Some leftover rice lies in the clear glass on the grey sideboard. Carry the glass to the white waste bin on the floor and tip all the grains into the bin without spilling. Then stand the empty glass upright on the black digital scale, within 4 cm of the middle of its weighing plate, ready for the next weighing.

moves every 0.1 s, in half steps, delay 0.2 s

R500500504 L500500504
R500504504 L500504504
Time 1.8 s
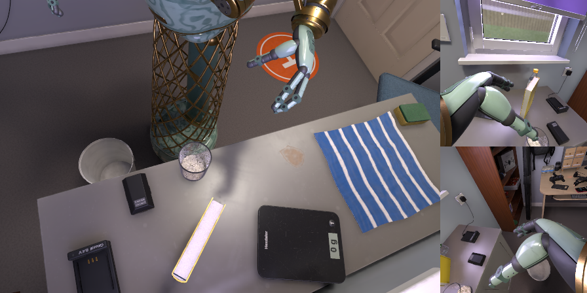C565 R448590359543561433410533472081t513490603i518589604m503590605e415545434 L532591321429562466460504591081t513510603i518411604m503411605e513535365

R500516504e500518498 L500516504e498518498
R500532502e498536500 L500532502e496536500
R500544502e498544498 L500544502e498544500
R498554504e498544496 L498552504e506542496
R498552504e498542496 L498548504e504540496
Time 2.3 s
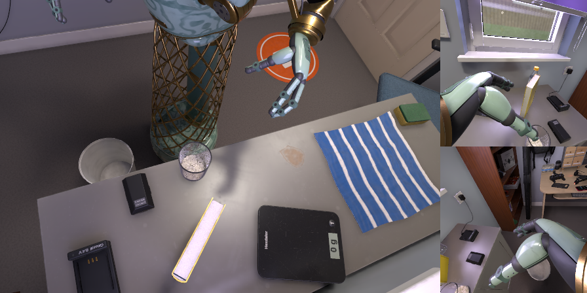C565 R448597359543561433410533472081t513490603i518589604m503590605e415551434 L532598321429562467460503591081t513510603i518411604m503411605e514541364

R500540502e500540498 L500540504e500540498
R500536504e500540500 L502536504e498540498
R500536504e500540500 L500536504e496540500
R500538504e500540498 L500538504e496540500
R500534504e500540500 L500534502e494540500
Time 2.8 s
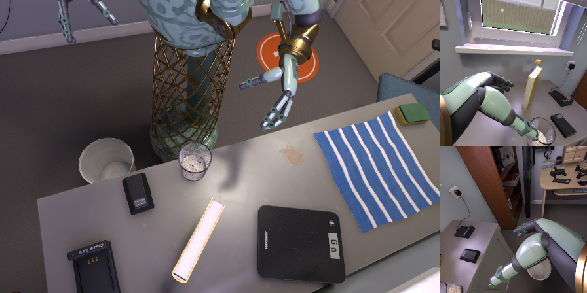C565 R448610359542561433410533472081t513490603i518589604m503590605e414562433 L532611322429562467460503591081t513510603i518411604m503411605e514552364

R500522502e500536504 L500522502e488536504
R500508502 Le490518502
hold
hold
hold
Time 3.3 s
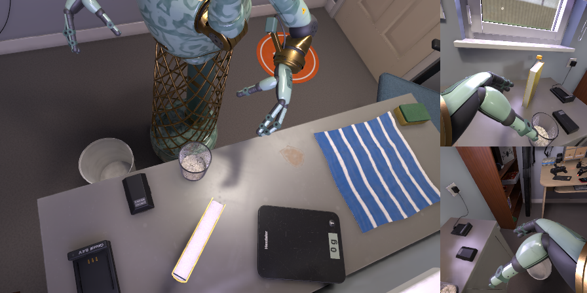C565 R448614359542561433410533472081t513490603i518589604m503590605e415569434 L532615321429562467460503591081t513510603i518411604m503411605e513559365

hold
Li500499500
Lt500505498i500494497m500497498
Lt500512494i500486493m500490495
Lt498516490i500482488m500484490
Lt499515489i500483487m500484488
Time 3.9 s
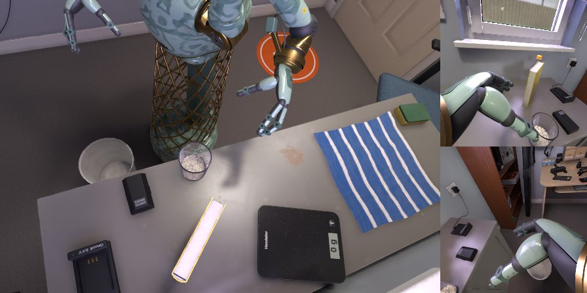C565 R448614359543561433410533472081t513490603i518589604m503590605e415569434 L532615321429562467460503591081t513515601i518407602m503407603e513559365

Lt500510490m500489491
Lm500494495
Lm500497498
hold
L498500500t500500501i500501501m501500500
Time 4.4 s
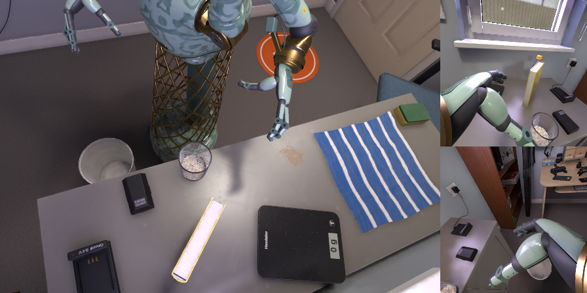C565 R448614359542561433410533472081t513490603i518589604m503590605e415569434 L532615321429562467460503591081t512531588i518390590m503390591e513559365

L494504492t500496504i500504503m500502501e491506484
L487512478500502500500t500499501i500501501m500501500e491512464
L481526459500506502500t500495504i500504502m500503501e492524438
L476542447500512506500t501500500i500501501m500499500e503534424
L476562447502520512500t500497503i500504503m500501501e535538425
L480576455503528518500t500494504i500506503m500503501e564542428
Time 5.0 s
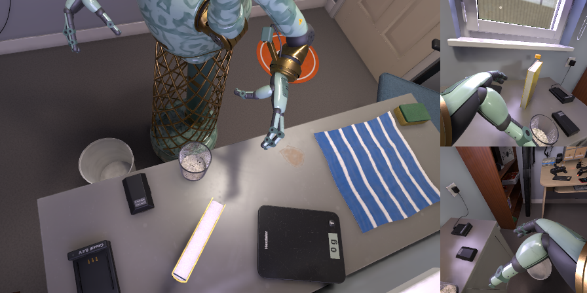C565 R448614359543561433410533472081t513490603i518589604m503590605e415569434 L528619314427562470463502593081t512527592i518393592m504392592e512564352

L485582468501530520500t500502499i500498499m500500501
L489584484499530520500
L492580496497528520500
L494572500495526518500
L496562504494522514500
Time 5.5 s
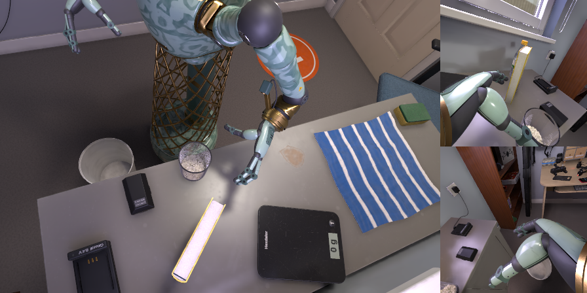C565 R448614359542561433410533472081t513490603i518589604m503590605e415569434 L523642305411546494492497600081t513528592i518392592m504391593e533580335

L498550506496516512500e554554492
L500534504498510506500e538536499
L500520504498504502500
L500508504
hold
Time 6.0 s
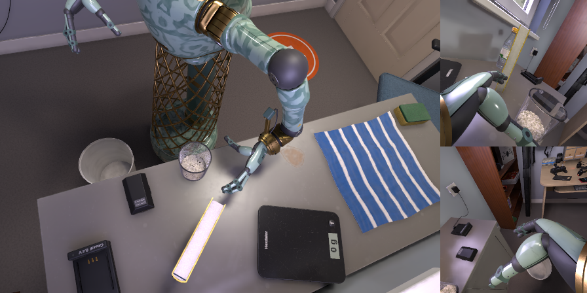C565 R448614359543561433410533472081t513490603i518589604m503590605e414569434 L522654306407537506506500600081t513529591i518392592m504391593e545592332

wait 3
L500500504
hold
hold
L490502504t500499501i500504503m500503502
L480504505t500495504i500507505m500506504
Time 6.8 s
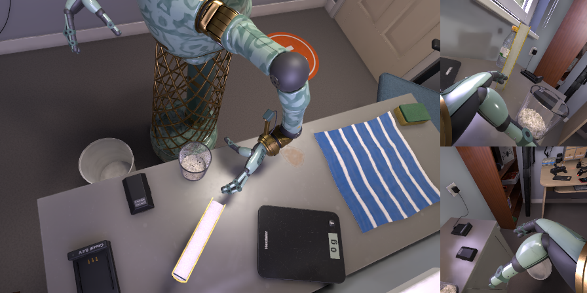C565 R448614359542561433410533472081t513490603i518589604m503590605e414569434 L522655306407537505506500600081t513529591i518392592m504391593e545593332

L466510505m500506504
L454516506i500506504m500505504
L452516504i500505504m500505504
L456516503t500498501i500505504m500505504
L462514503t500498502i500506504m500506504
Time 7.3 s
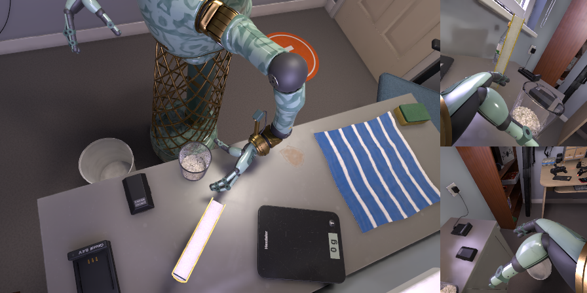C565 R448614359542561433410533472081t513490603i518589604m503590605e414569434 L514658306407537505506500600081t513524595i518400598m504398598e544593331

L468512505t500497502i500509504m500506503
L474508505t500496502i500509504m500506503
L480506505t500495503m500506503
L486504504t500496502m500505502
L492502502t500496502i500503501m500505501
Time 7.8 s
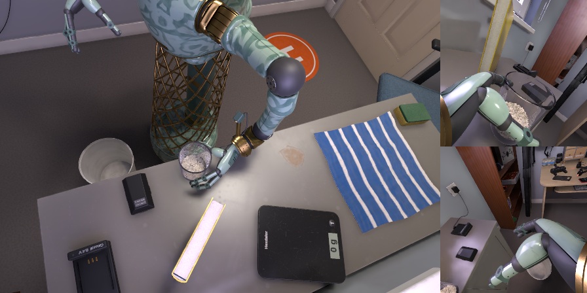C565 R448614359542561433410533472081t513490603i518589604m503590605e414569434 L505661307407537505506500600081t513519598i518411604m504407603e544595331

Lt500501499i500498499m500505500
Lm500506501
Lm500506501
Li500498499m500506500
hold
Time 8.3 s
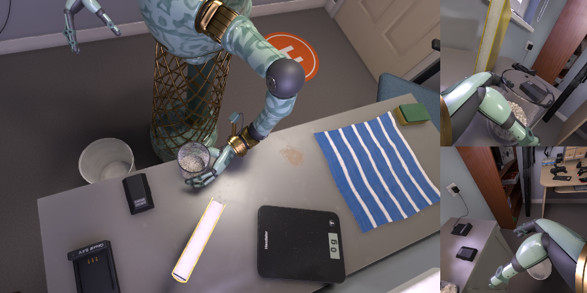C565 R448614359542561433410533472081t513490603i518589604m503590605e414569434 L503662307407537506506500600081t513518599i518411604m504415605e544596331

Lm500505500
Li500499500m500505500
Lm500505500
Lt500493503i500504501m500502500
Lt500479506i500513503m500506500
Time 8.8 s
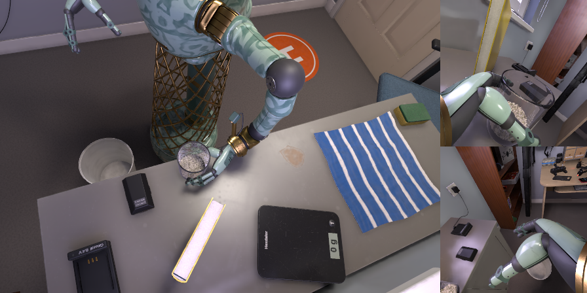C565 R448614359542561433410533472081t513490603i518589604m503590605e414569434 L503662307407537506506500600081t513518599i518409603m504423605e544596331

Lt501466506i499521504m500511499
Lt501468503i499520502m500514498
Lt501471501i499518502m500521496
Lt501470501i500519502m500522496
hold
L498492504m500520497
L492482504502502498500
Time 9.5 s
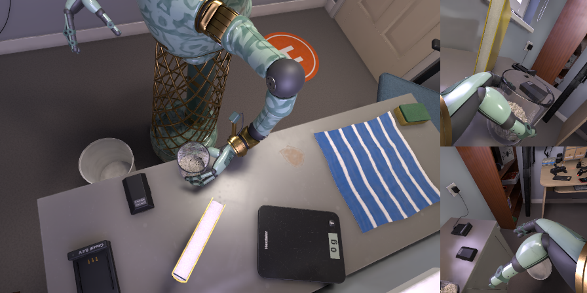C565 R448614359542561433410533472081t513490603i518589604m503590605e414569434 L503662307407537505506501600072t513507603i517421606m504423605e545596331

L478470509502506498500
L460464515500508500500
L439464526500512500500
L423470535500518500500
L413482541500518500500
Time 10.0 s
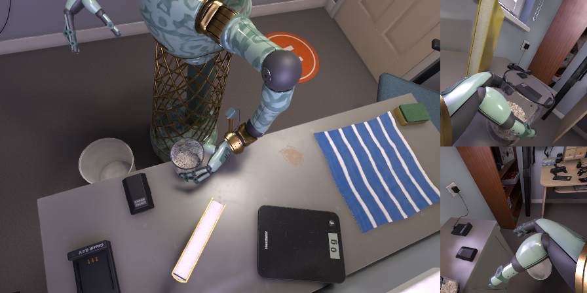C565 R448614359542561433410533472081t513490603i518589604m503590605e414569435 L497656309408537510511499599073t512507603i518420606m503423606e538588331

L410494547500516500500
L412504551500514502500t502470501
L414512553500512502500
L414520555500510500500
L416524557500510500500
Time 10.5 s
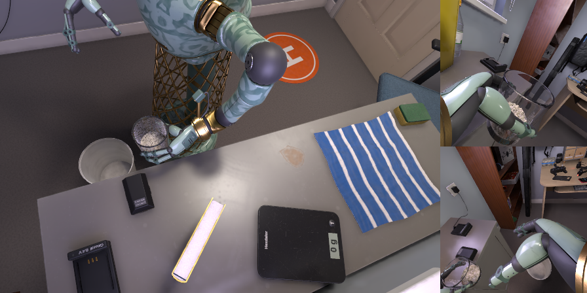C565 R448614359542561433410533473081t513490603i518589604m503590605e415569434 L472654322410537524525499597073t512507603i518420606m503423606e530589328

L418528559500510500500
L420534559500510500500
L422538559500508500500
L426540561500506500500
L428542562498506502500t502471501i499520502
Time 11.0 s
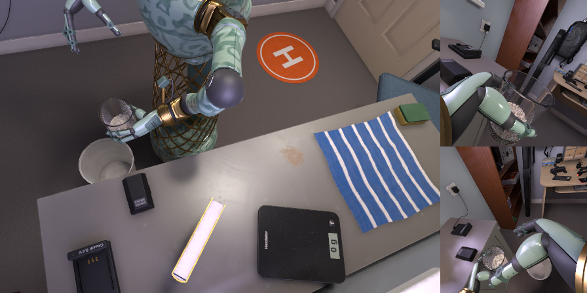C565 R447614359542561433410533473081t513490603i518589604m503590605e415569434 L450662337413538532534499594073t512507603i518420606m503423606e509603324

L430544562498506502500
L436542558
L444540552
L457534541
L469526531t502472501i500524501m501519497
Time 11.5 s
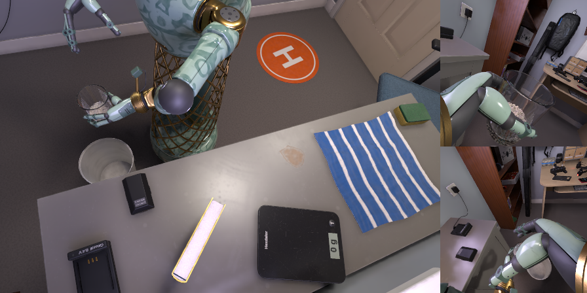C565 R447614359542561433410533473081t513490603i518589604m503590605e415568434 L430674354414537536539500592074t512507603i517418606m503423606e489620331

L479518521
L488510512i500522501
L496504506i499519501
hold
hold
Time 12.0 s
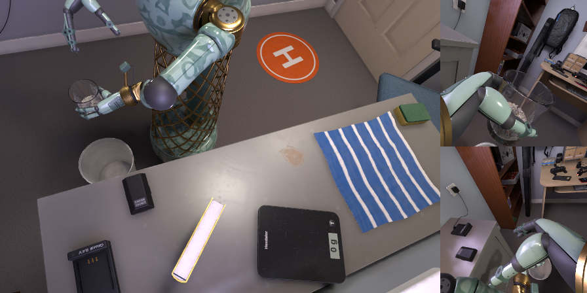C565 R447614359543561433410533472081t513490603i518589604m503590605e415569434 L423679361414537536538500592073t513507603i517421606m503423606e484625336

hold
Lt500473501m501520497
L504498500
L504500498
L504500498
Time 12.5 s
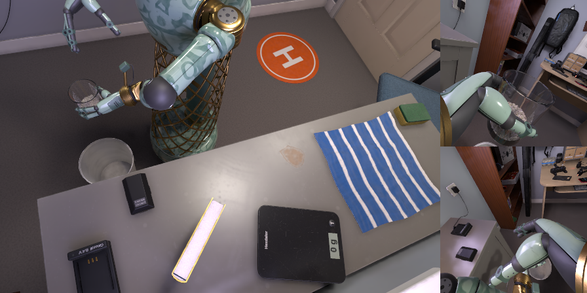C565 R447614359543561433410533472081t513490603i518589604m503590605e415569434 L423679361414537536538500592073t513507603i516421606m503423606e484625336

hold
Lt499473501
hold
hold
R502504502 L502502502
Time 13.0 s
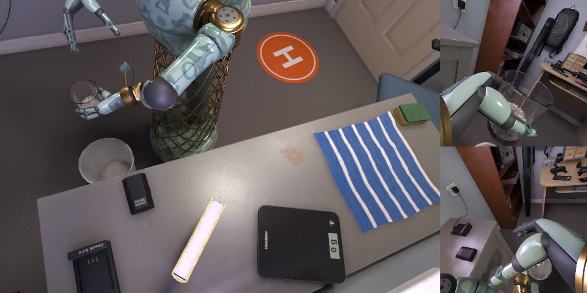C565 R447614359543561433410533472081t513490603i518589604m503590605e415569434 L423680360414537536538500592073t512507603i516421606m503423606e484625335

R502512502e496514498 L502510502e496504500
R502520502e498526498 L502518502e498514500
R502526502e498532498 L502526500e500524498
R504532500e498536496 L502532500e502530498
R504540500e498542496 L502540502e500538498
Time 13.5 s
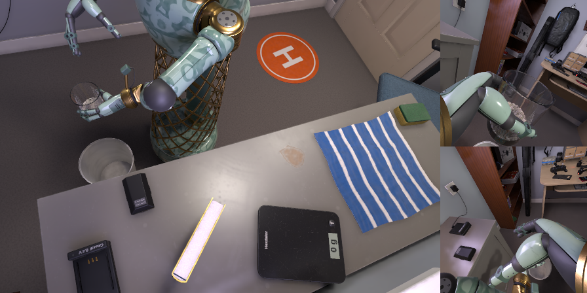C565 R447620359543561433410533472081t513490603i518589604m503590605e415573434 L423685360414537536538500592073t512507603i516421606m503423606e484629336

R502548502e498546496 L504546502i501520502m501520498e500544500
R502552502e496546494 L504548500e502546500
R504548502e498544494 L502546500e502544500
R504542502e498542496 L502540502t500473501i499524501e502538498
R502538502e498542498 L502538502e500536498
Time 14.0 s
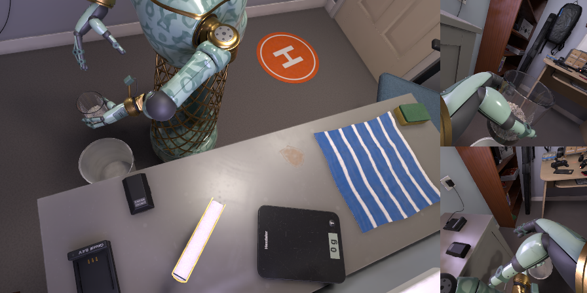C565 R447633359543561433410533472081t513490603i518589604m503590605e415584434 L423698360414537536538500592074t511507603i518418606m503423607e484642336

R502540502e498542498 L502538500e500536498
R502542500e498544496 L502540500i500521502e502538498
R502542500e498544496 L502542502e502540498
R502540502e498544498 L502538502e502538498
R504540502e498544498 L502538500t501473502i499525502e500538498
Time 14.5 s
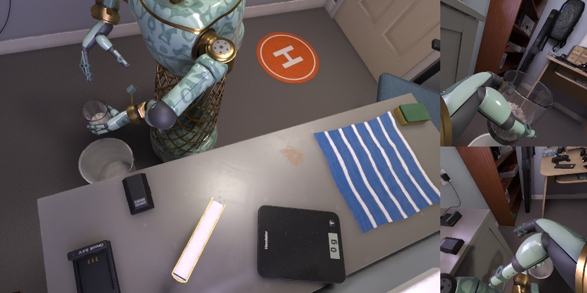C565 R447643359543561433410533472081t513490603i518589604m503590605e415596433 L423708360414537536538500592075t511508603i518417606m503423607e484653336

R504542502e498544496 L502542500e500540498
R502540502e496544496 L502540502e500540498
R502538502e496542498 L502538502e502536498
R502538500e498540498 L502536500t503472502m500518497e502534498
R502538500e498540498 L502536500e500534498
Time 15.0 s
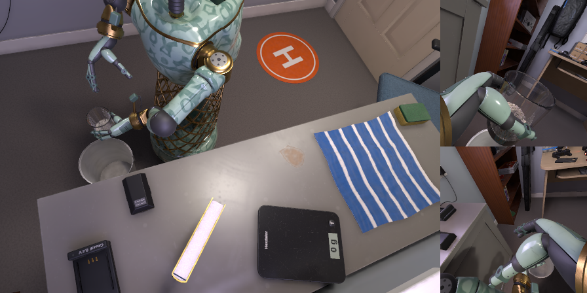C565 R447654359543561433410533472081t513490603i518589604m503590605e415607434 L423720361414537536538500592075t511509603i518419607m503424607e484665336

R502540502e498542498 L502538502e500536498
R502538502e498542498 L502538502e502538498
R502540502e498542496 L502538500e502538498
R502538500e498542498 L502536500e502536498
R502542500e498542496 L502540502e500538500
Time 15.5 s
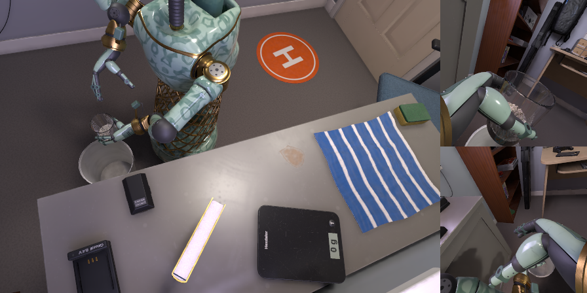C565 R447667359543561433410533472081t513490603i518589604m503590605e415618434 L423732360414537536538500592075t512509603i518419607m503424607e484675336

R504538502e498542498 L502538502e500536500
R504538502e498542498 L502538500e502538498
R502540502e498542498 L502540500e502538498
R502542500e498542498 L502540500e500538498
R502540500e498544498 L502538502e500538498
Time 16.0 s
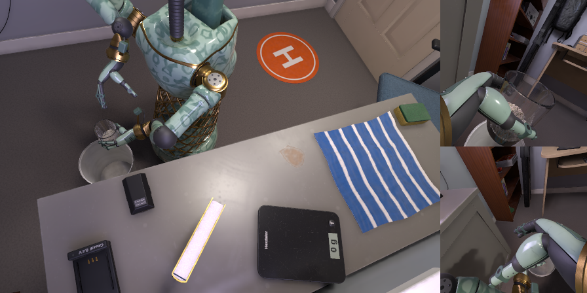C565 R447678359543561433410533472081t513490603i518589604m503590605e415629434 L424743360414537536538500592075t512509603i518419607m503424607e484687336

R502542502e496544498 L502540502e502540498
R502540502e496542498 L502540500e502538498
R502536500e498542500 L502534500e500534498
R502528500e498542504 L500526500e502528496
R502518502e498532502 L500518502e502520496
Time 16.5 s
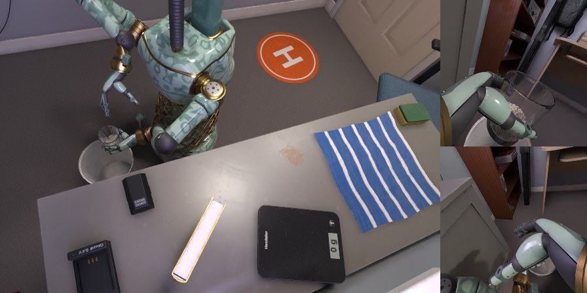C565 R447688359543561433410533472081t513490603i518589604m503590605e415641434 L424754360414537536538500592075t512509603i518419607m503424607e484698336

R502510502e498516498 L502510502
hold
hold
L496504502504500498500
L490508506510498496500
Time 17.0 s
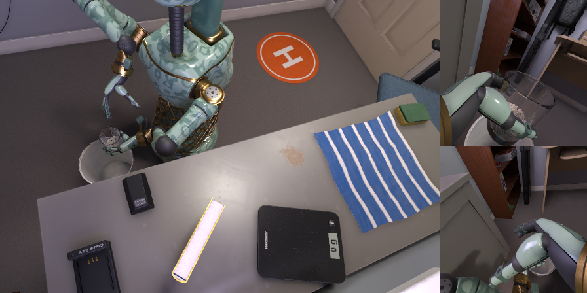C565 R447690359543561433410533472081t513490603i518589604m503590605e415645434 L424756361414537536538500592075t512509603i518419607m503424607e484701336

L482514513516496495500
L475522519524494493500
L469528521530492491500
L467530523534492491500i498523501m501518497
L469534523536492491500
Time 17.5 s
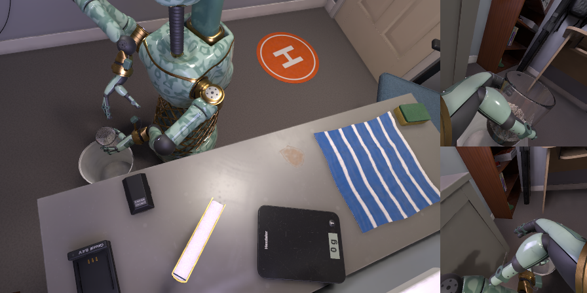C565 R447690359543561433410533472081t513490603i518589604m503590605e415645434 L417761365415536539534480592075t512509603i518419607m503424607e482704339

L471536521536490491500
L475536519536490493500
L479536517536490493500
L482538515536492493500
L486540512536492495500
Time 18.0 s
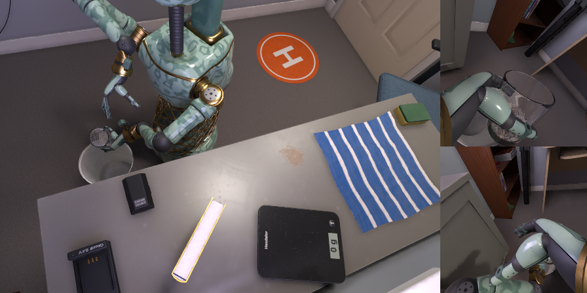C565 R447690359543561433410533472081t513490603i518589604m503590605e415645434 L409771370414529542523448582074t512509603i516421607m503424607e480712344

L490540508536490495500
L492540508536490495500
L496538508536492497500
L498534506536492497500
L500528504536490497500
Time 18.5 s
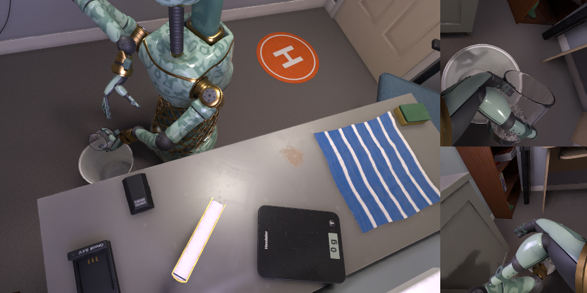C565 R447690359543561433410533472081t513490603i518589604m503590605e415645434 L405781373411518543514422560074t512509603i516421607m503424607e482721349

L502524502536490497500
L502520502536490499500
L502514504536492499500t500471501i500521501
L502508504536492499500t502458501i501524499m501521495
L502504502536490501500
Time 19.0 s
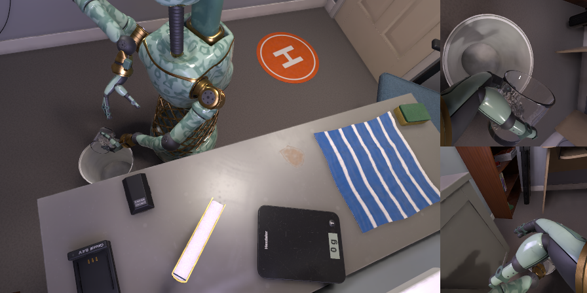C565 R447690359543561433410533472081t513490603i518589604m503590605e415645434 L405788374408506539507405531073t513508603i516421607m503424607e487729352

L502498502536490503500
L500492502536490503500
L498488502536490503500
L498486502536492503500
L498486502536492503500
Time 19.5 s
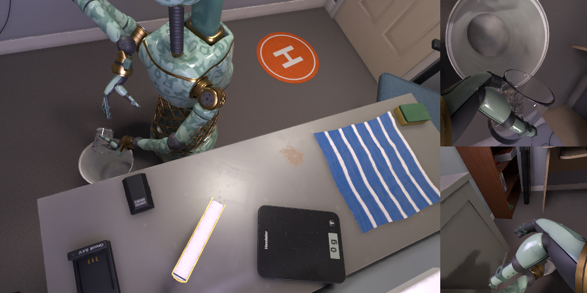C565 R447690359543561433410533472081t513490603i518589604m503590605e415645434 L404786374405491529507401493073t513507604i517421606m504422606e491734355

L500486500536490505500
L498486500536490507500
L500488500536492507500
L500486498534492505500
L500486498532492505500
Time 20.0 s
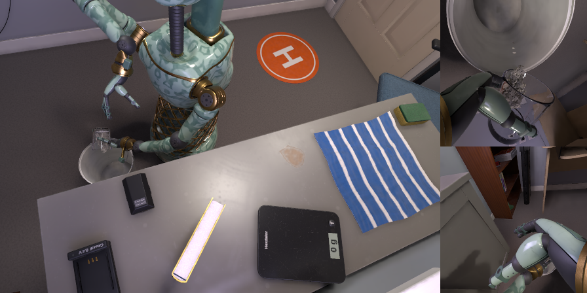C565 R447690359543561433410533472081t513490603i518589604m503590605e415645434 L403782374404479516514409460073t513507604i517421606m504422606e493737358

L500490500528492505500
L500492498522494505500
L500492496518496505500
L502494498514496504500
L502496500510496502500
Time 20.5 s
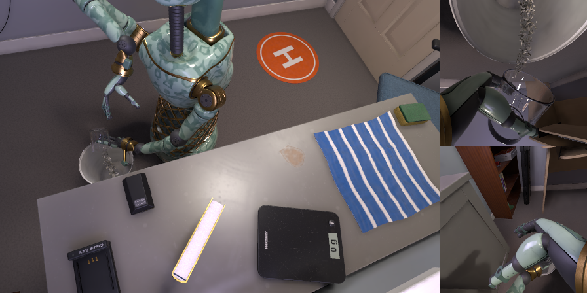C565 R447690359543561433410533472081t513490603i518589604m503590605e415645434 L403780373404473505520420443073t514507604i517421606m504422606e492738361

L502496500506498502500
hold
hold
hold
hold
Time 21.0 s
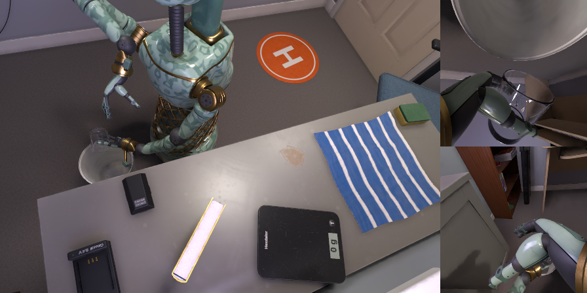C565 R447690359543561433410533472081t513490603i518589604m503590605e415645434 L403780372404472502521424439073t514507604i517421606m504422606e492738362

hold
hold
hold
L502496500
R502494500 L502490500e496494500
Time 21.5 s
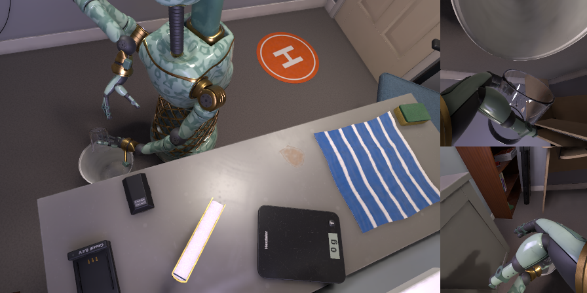C565 R447690359543561433410533472081t513490603i518589604m503590605e415645434 L403780372404472502521424439073t514507604i517421606m504422606e492738362

R502488500e498488498 L502484500e496486502
R502482502e498482498 L502480502e496480504
R504476502e498476498 L502474502e496474502
R504468500e498470498 L502466502e496466500
R502462500e498464498 L502460500e498460500
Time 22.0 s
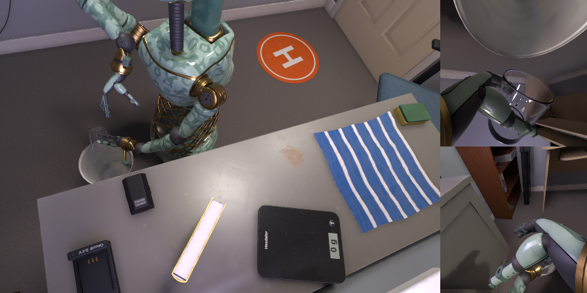C565 R447686359543561433410533472081t513490603i518589604m503590605e415641434 L403776372404472502521424439073t514507604i517421606m504422606e492734362

R502458500e498462500 L502454500e502460498
R502452500e498462500 L502450502e508460492
R502450500e498462502 L504448500e508460488
R502456500e498460500 L502454500e502458496
R504460502e498462498 L502456500e498460500
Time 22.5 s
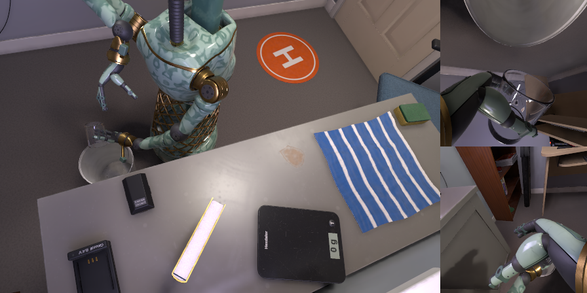C565 R447673359543561433410533472081t513490603i518589604m503590605e415630435 L403762372404472502521424439073t514507604i517421606m504422606e494723360

R504460502e498462498 L502458502e498460500
R502460500e498462498 L502458500e498460500
R502460500e498462498 L502456500e498460500
R504462500e498462496 L504460500e496458502
R504460500e498462496 L502458502e496458502
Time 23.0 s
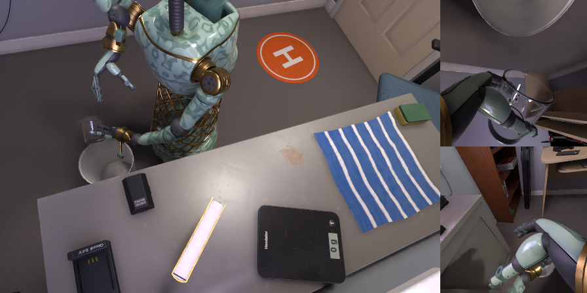C565 R447663359543561433410533472081t513490603i518589604m503590605e415619435 L403752372404472502521424439073t514507604i517421606m504422606e494712360

R502460500e498462498 L502458502e496458502
R502460502e498462500 L502458500e498458500
R504460502e498462498 L502458500e496458500
R504462500e498462496 L502458500e496458502
R502460500e498462498 L502456502e498458500
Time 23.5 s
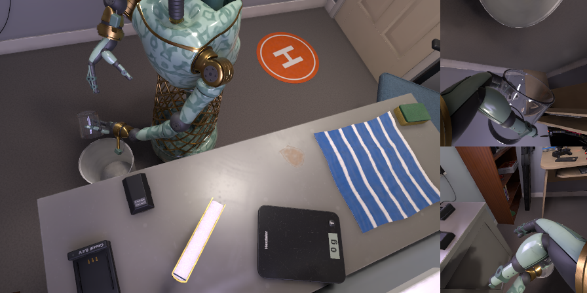C565 R447651359543561433410533472081t513490603i518589604m503590605e415607435 L403741372404472502521424439073t514507604i517421606m504422606e494701360

R502458500e498462498 L504456500e498458498
R504460500e498460498 L504458500e496458502
R504458502e498460498 L502456502e496458500
R504458502e498462498 L502456502e496458500
R502460500e498462498 L502458500e496458502
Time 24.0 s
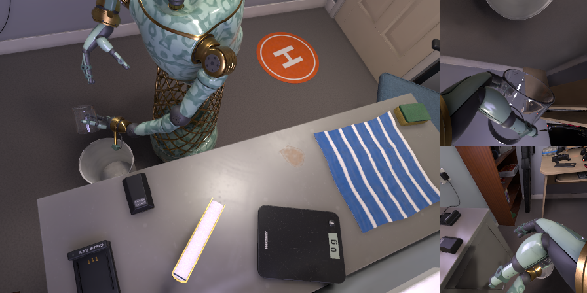C565 R447640359543561433410533472081t513490603i518589604m503590605e415596435 L403729372404472502521424439073t514507604i517421606m504422606e494690360

R502462500e498462496 L502460500e496458502
R504462500e498462496 L504460500e496458502
R504458500e498462498 L504456500e498458498
R504460502e498462498 L502456502e498458500
R504458502e498462498 L502456502e498458500
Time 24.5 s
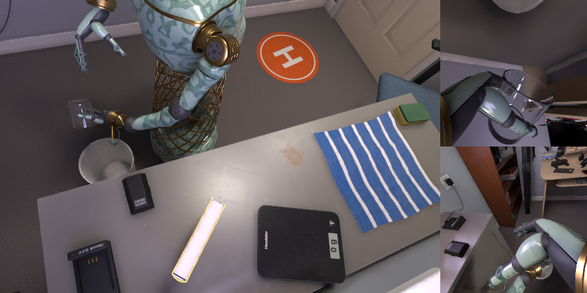C565 R447629359543561433410533472081t513490603i518589604m503590605e415585435 L403718372404472502521424439073t514507604i517421606m504422606e494678360

R502460500e498462498 L502458502e496458500
R502460500e498462498 L504458500e498458498
R504462500e498462496 L504458500e496458502
R504458500e498462496 L502456500e496458500
R504462502e496464498 L502458502e494458502
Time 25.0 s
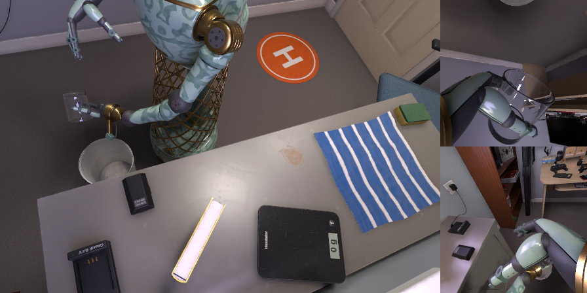C565 R447618359543561433410533472081t513490603i518589604m503590605e415574435 L403707372404472502521424439073t514507604i517421606m504422606e494667360

R504460502e498462498 L504458500e496458500
R504458500e498460498 L504456500e498458500
R504458500e498462498 L504456500e496458500
R504460500e496462498 L502458502e494458502
R504460502e496462498 L502458502e494458500
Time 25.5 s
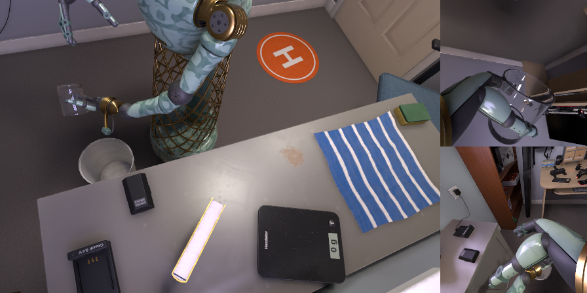C565 R447606359543561433410533472081t513490603i518589604m503590605e415562435 L403696372404472502521424439073t514507604i517421606m504422606e494656360

R502462502e496462498 L504458500e496458502
R502462500e498462496 L504458500e496456502
R504462500e498462496 L502460502e492456504
R504466500e498462494 L502464500e488456508
R504472502e496466494 L504470500e486458510
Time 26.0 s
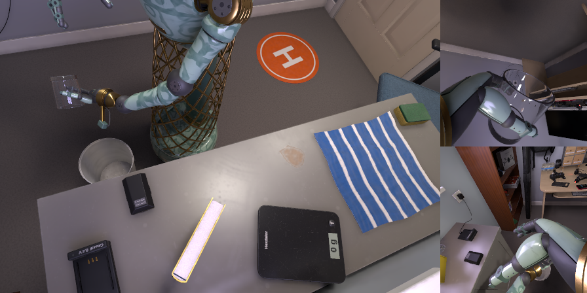C565 R447596359543561433410533472081t513490603i518589604m503590605e415551435 L403685372404472502521424439073t514507604i517421606m504422606e494645361

R504480502e496476494 L504476502e490470506
R504486500e498488496 L504482502e494482502
R504492500
hold
hold
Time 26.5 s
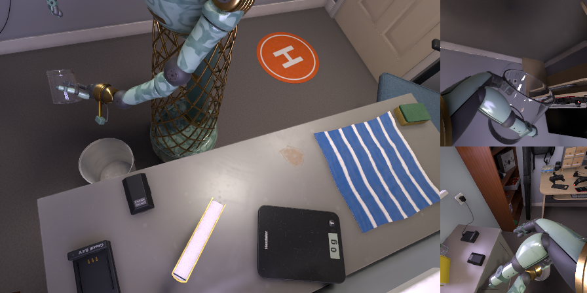C565 R447591359543561433410533472081t513490603i518589604m503590605e415545434 L403680372404472502521424439073t514507604i517421606m504422606e492638362

L508492492496500500500
L517488481492498498500
L533480469486494496500
L547474456478490495500
L560468448472488493500
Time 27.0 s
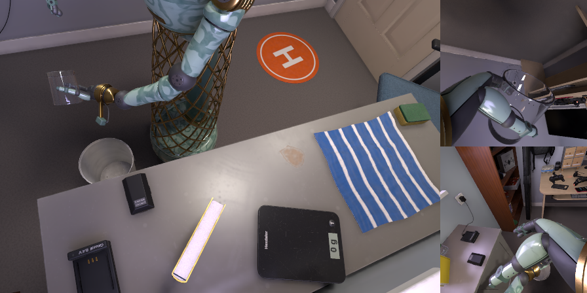C565 R447591359543561433410533472081t513490603i518589604m503590605e415545434 L406678368404473502521419445073t514507604i517421606m504422606e499639356

L570462444470488491500
L574462445470488491500
L574464447468486489500
L576464449468486489500
L580464451468488489500
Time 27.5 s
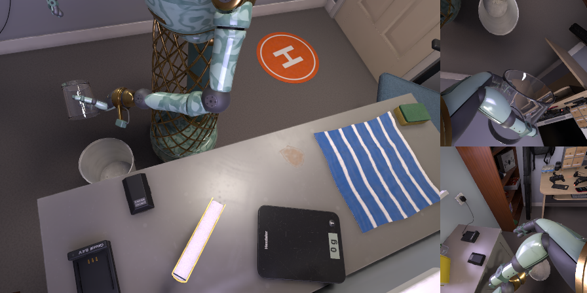C565 R448591359543561433410533472081t513490603i518589604m503590605e415545434 L425670352402483496517405473073t514507604i517421606m504422606e520632339

L582466453470488487500
L585468455469486485500
L585468455469486485500
L587470455469488485500
L589472455469488483500
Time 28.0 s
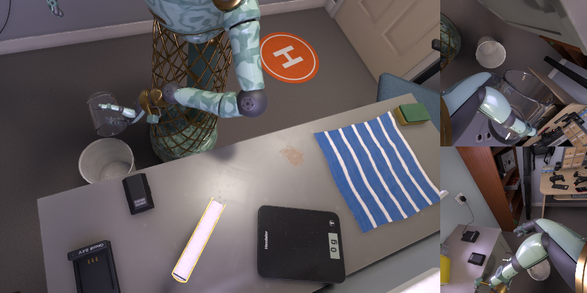C565 R448591359543561433410533472081t513490603i518589604m503590605e415545434 L449662338401494486505400504073t514507604i517421606m504422606e539619333

L589472457471486483500
L589474457471486481500
L591476457471486481500
L591476457471488479500
L591476455473488479500
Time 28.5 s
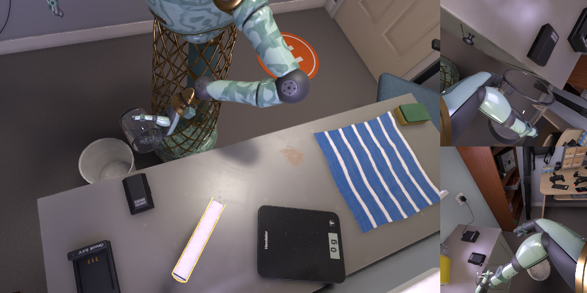C565 R448591359543561433410533472081t513490603i518589604m503590605e415545434 L474655324404506473486406531073t514507604i517421606m504422606e556603336

L591478455473486479500
L591482455473486477500
L590484453475486477500
L590484453475486475500
L588484453475486475500
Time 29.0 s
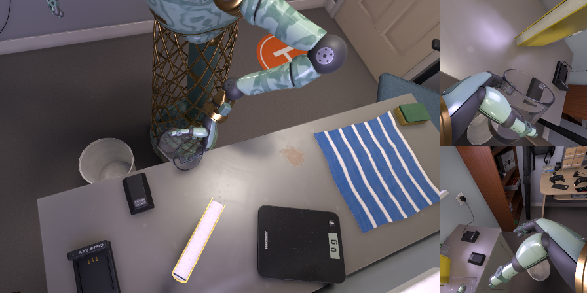C565 R448591359543561433410533472081t513490603i518589604m503590605e414545434 L502650309412519457459424550073t513507604i517421606m503422606e566588345

L588486453477486475500e507470518
L586488451479486473500e500480510
L584490451479486473500e500488506
L582490453479486473500
L580492453479486471500
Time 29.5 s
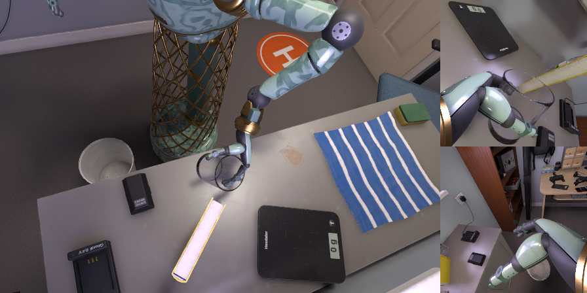C565 R448591359543561433410533472081t513490603i518589604m503590605e414545434 L527647294424528441436449558073t513507604i517421606m503422606e569580350

L576494453479484471500
L572496454481484471500
L568500454483486471500
L568502454483486471500
L568504452485486470500
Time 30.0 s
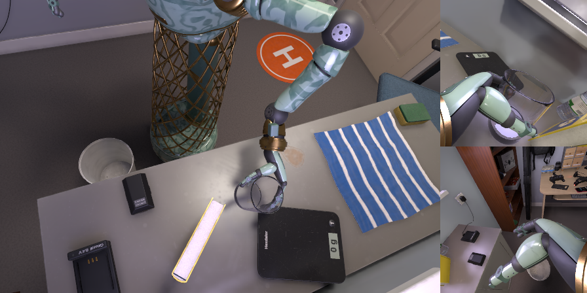C565 R448591359543561433410533472081t513490603i518589604m503590605e414545434 L548647279442535426419480555073t513507604i517421606m503422606e568582349

L570506450487486472500
L566510450491490482500
L560512454496494490500
L551516460
L541520469
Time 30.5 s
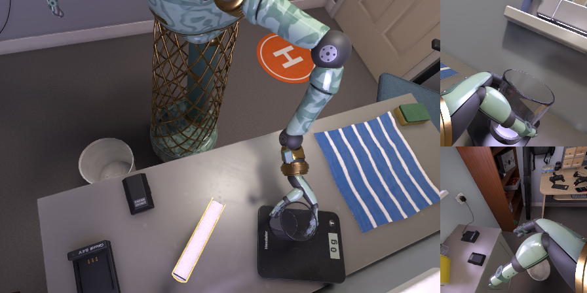C565 R448591359543561433410533472081t513490603i518589604m503590605e414545435 L565650266454537419413499549073t513507604i517421606m503422606e565590343

L529522477
L518520485
L508516494
L502512500500500500500
hold
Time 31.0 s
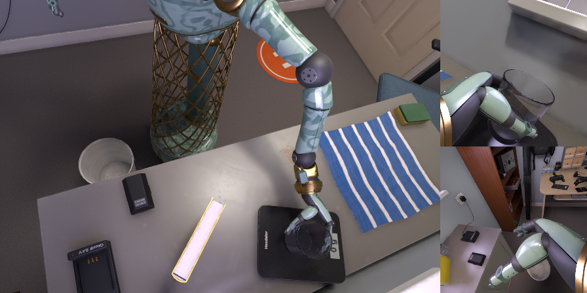C565 R448591359542561433410533472081t513490603i518589604m503590605e414545435 L573656259455537419412499548073t513507604i517421606m503422606e561599339

hold
hold
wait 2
L496496506
L494496508
hold
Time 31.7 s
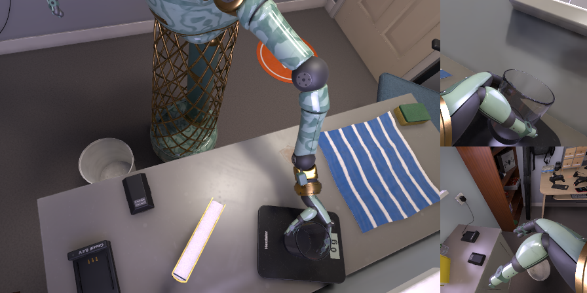C565 R448591359542561433410533472081t513490603i518589604m503590605e414545435 L573656259455537419412499548073t513507604i517421606m503422606e560600339

hold
hold
L498498504
L498502504
L498506504
L498506504
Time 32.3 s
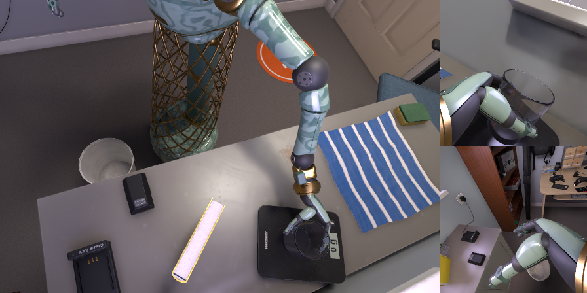C565 R448591359542561433410533472081t513490603i518589604m503590605e414545435 L572657259455537419412499548073t513507604i517421606m503422606e560600339

L498506504
L498498504
L500496502
hold
hold
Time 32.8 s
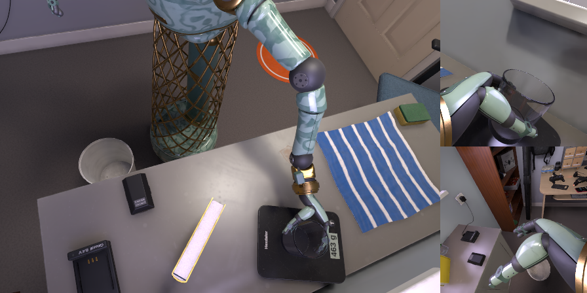C565 R448591359542561433410533472081t513490603i518589604m503590605e414545434 L572657259455537419412500548073t513507604i517422606m504422606e559601338

hold
hold
L498498506t501465502i500520500m500518498
Lt500486503i500508501m500508500
Lt500501500i500499500m500499500
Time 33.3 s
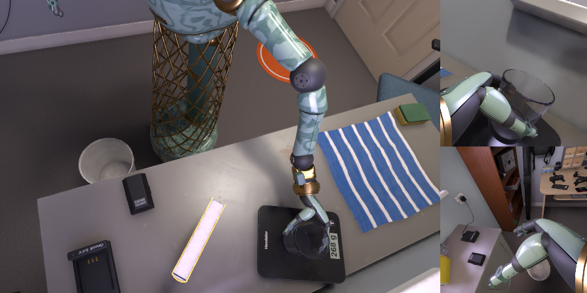C565 R448591359543561433410533472081t513490603i518589604m503590605e414545435 L572658259455537419412500548073t513508604i518421606m504422606e560601339

Lt500501500i500499500m500499500
L500496504t500501500i500498501m500498500
Lt501501500m500497500
L500496506t501505498i500491497m500486498
Lt501512493i500484492m500481493
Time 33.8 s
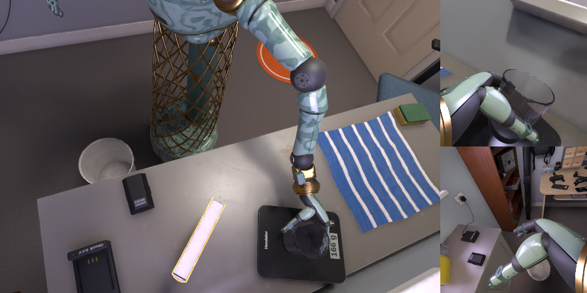C565 R448591359542561433410533472081t513490603i518589604m503590605e414545435 L572657260455537419412499548081t512514602i518414605m504417606e560601339

L502494510t502519486i500471479m500477487
L505490516t499515487i500481486m500485489
L511480530t499506493i500491492m500489491
L519466541
L524448547
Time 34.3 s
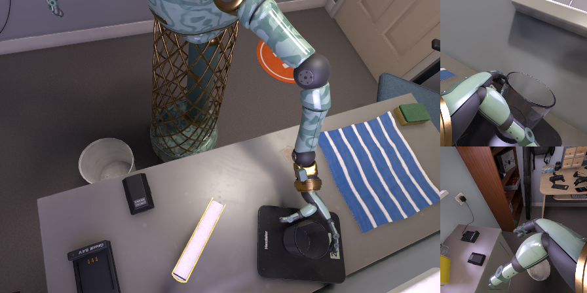C565 R448591359543561433410533472081t513490603i518589604m503590605e414545435 L575654264455537419412499548081t513531589i518389589m504391592e562597340

L522436547
L515438538
L511448526
L504462514
L502478508
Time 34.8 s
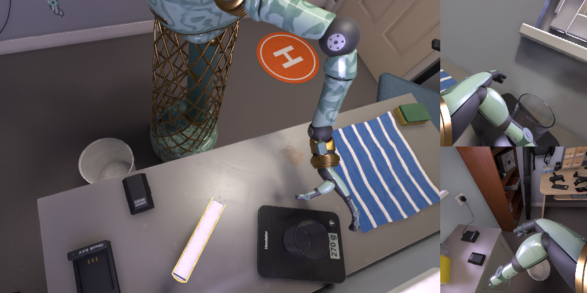C565 R448590359542561433410533472081t513490603i518589604m503590605e414545435 L580640273455537419412499548081t513531589i518389589m504389591e569582350

L500488504
hold
hold
hold
hold
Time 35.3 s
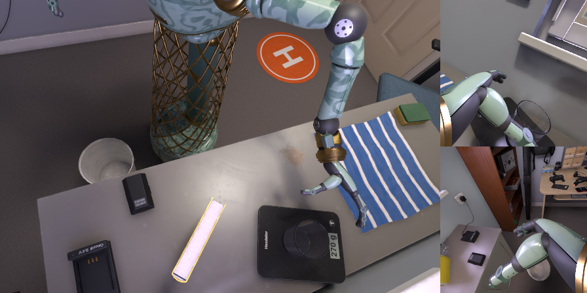C565 R448591359542561433410533472081t513490603i518589604m503590605e414545434 L580637274455537419412499548081t513531589i518389589m504389591e570579352

hold
hold
hold
hold
hold
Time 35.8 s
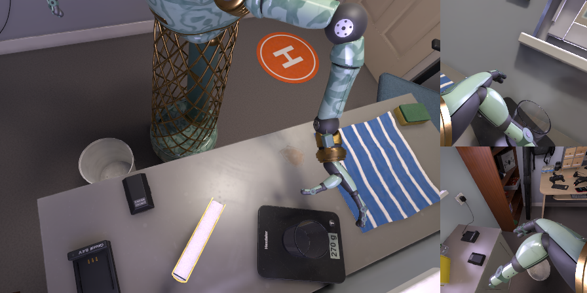C565 R448591359542561433410533472081t513490603i518589604m503590605e414545434 L580637274455537419412499548081t513531589i518389589m504389591e570580352

hold
hold
hold
hold
hold
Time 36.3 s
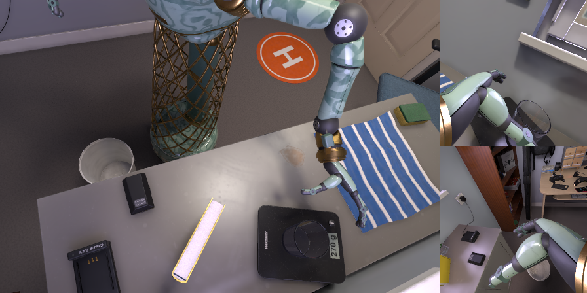C565 R448591359542561433410533472081t513490603i518589604m503590605e414545434 L580637274455537419412499548081t513531589i518389589m504389591e570580352

done
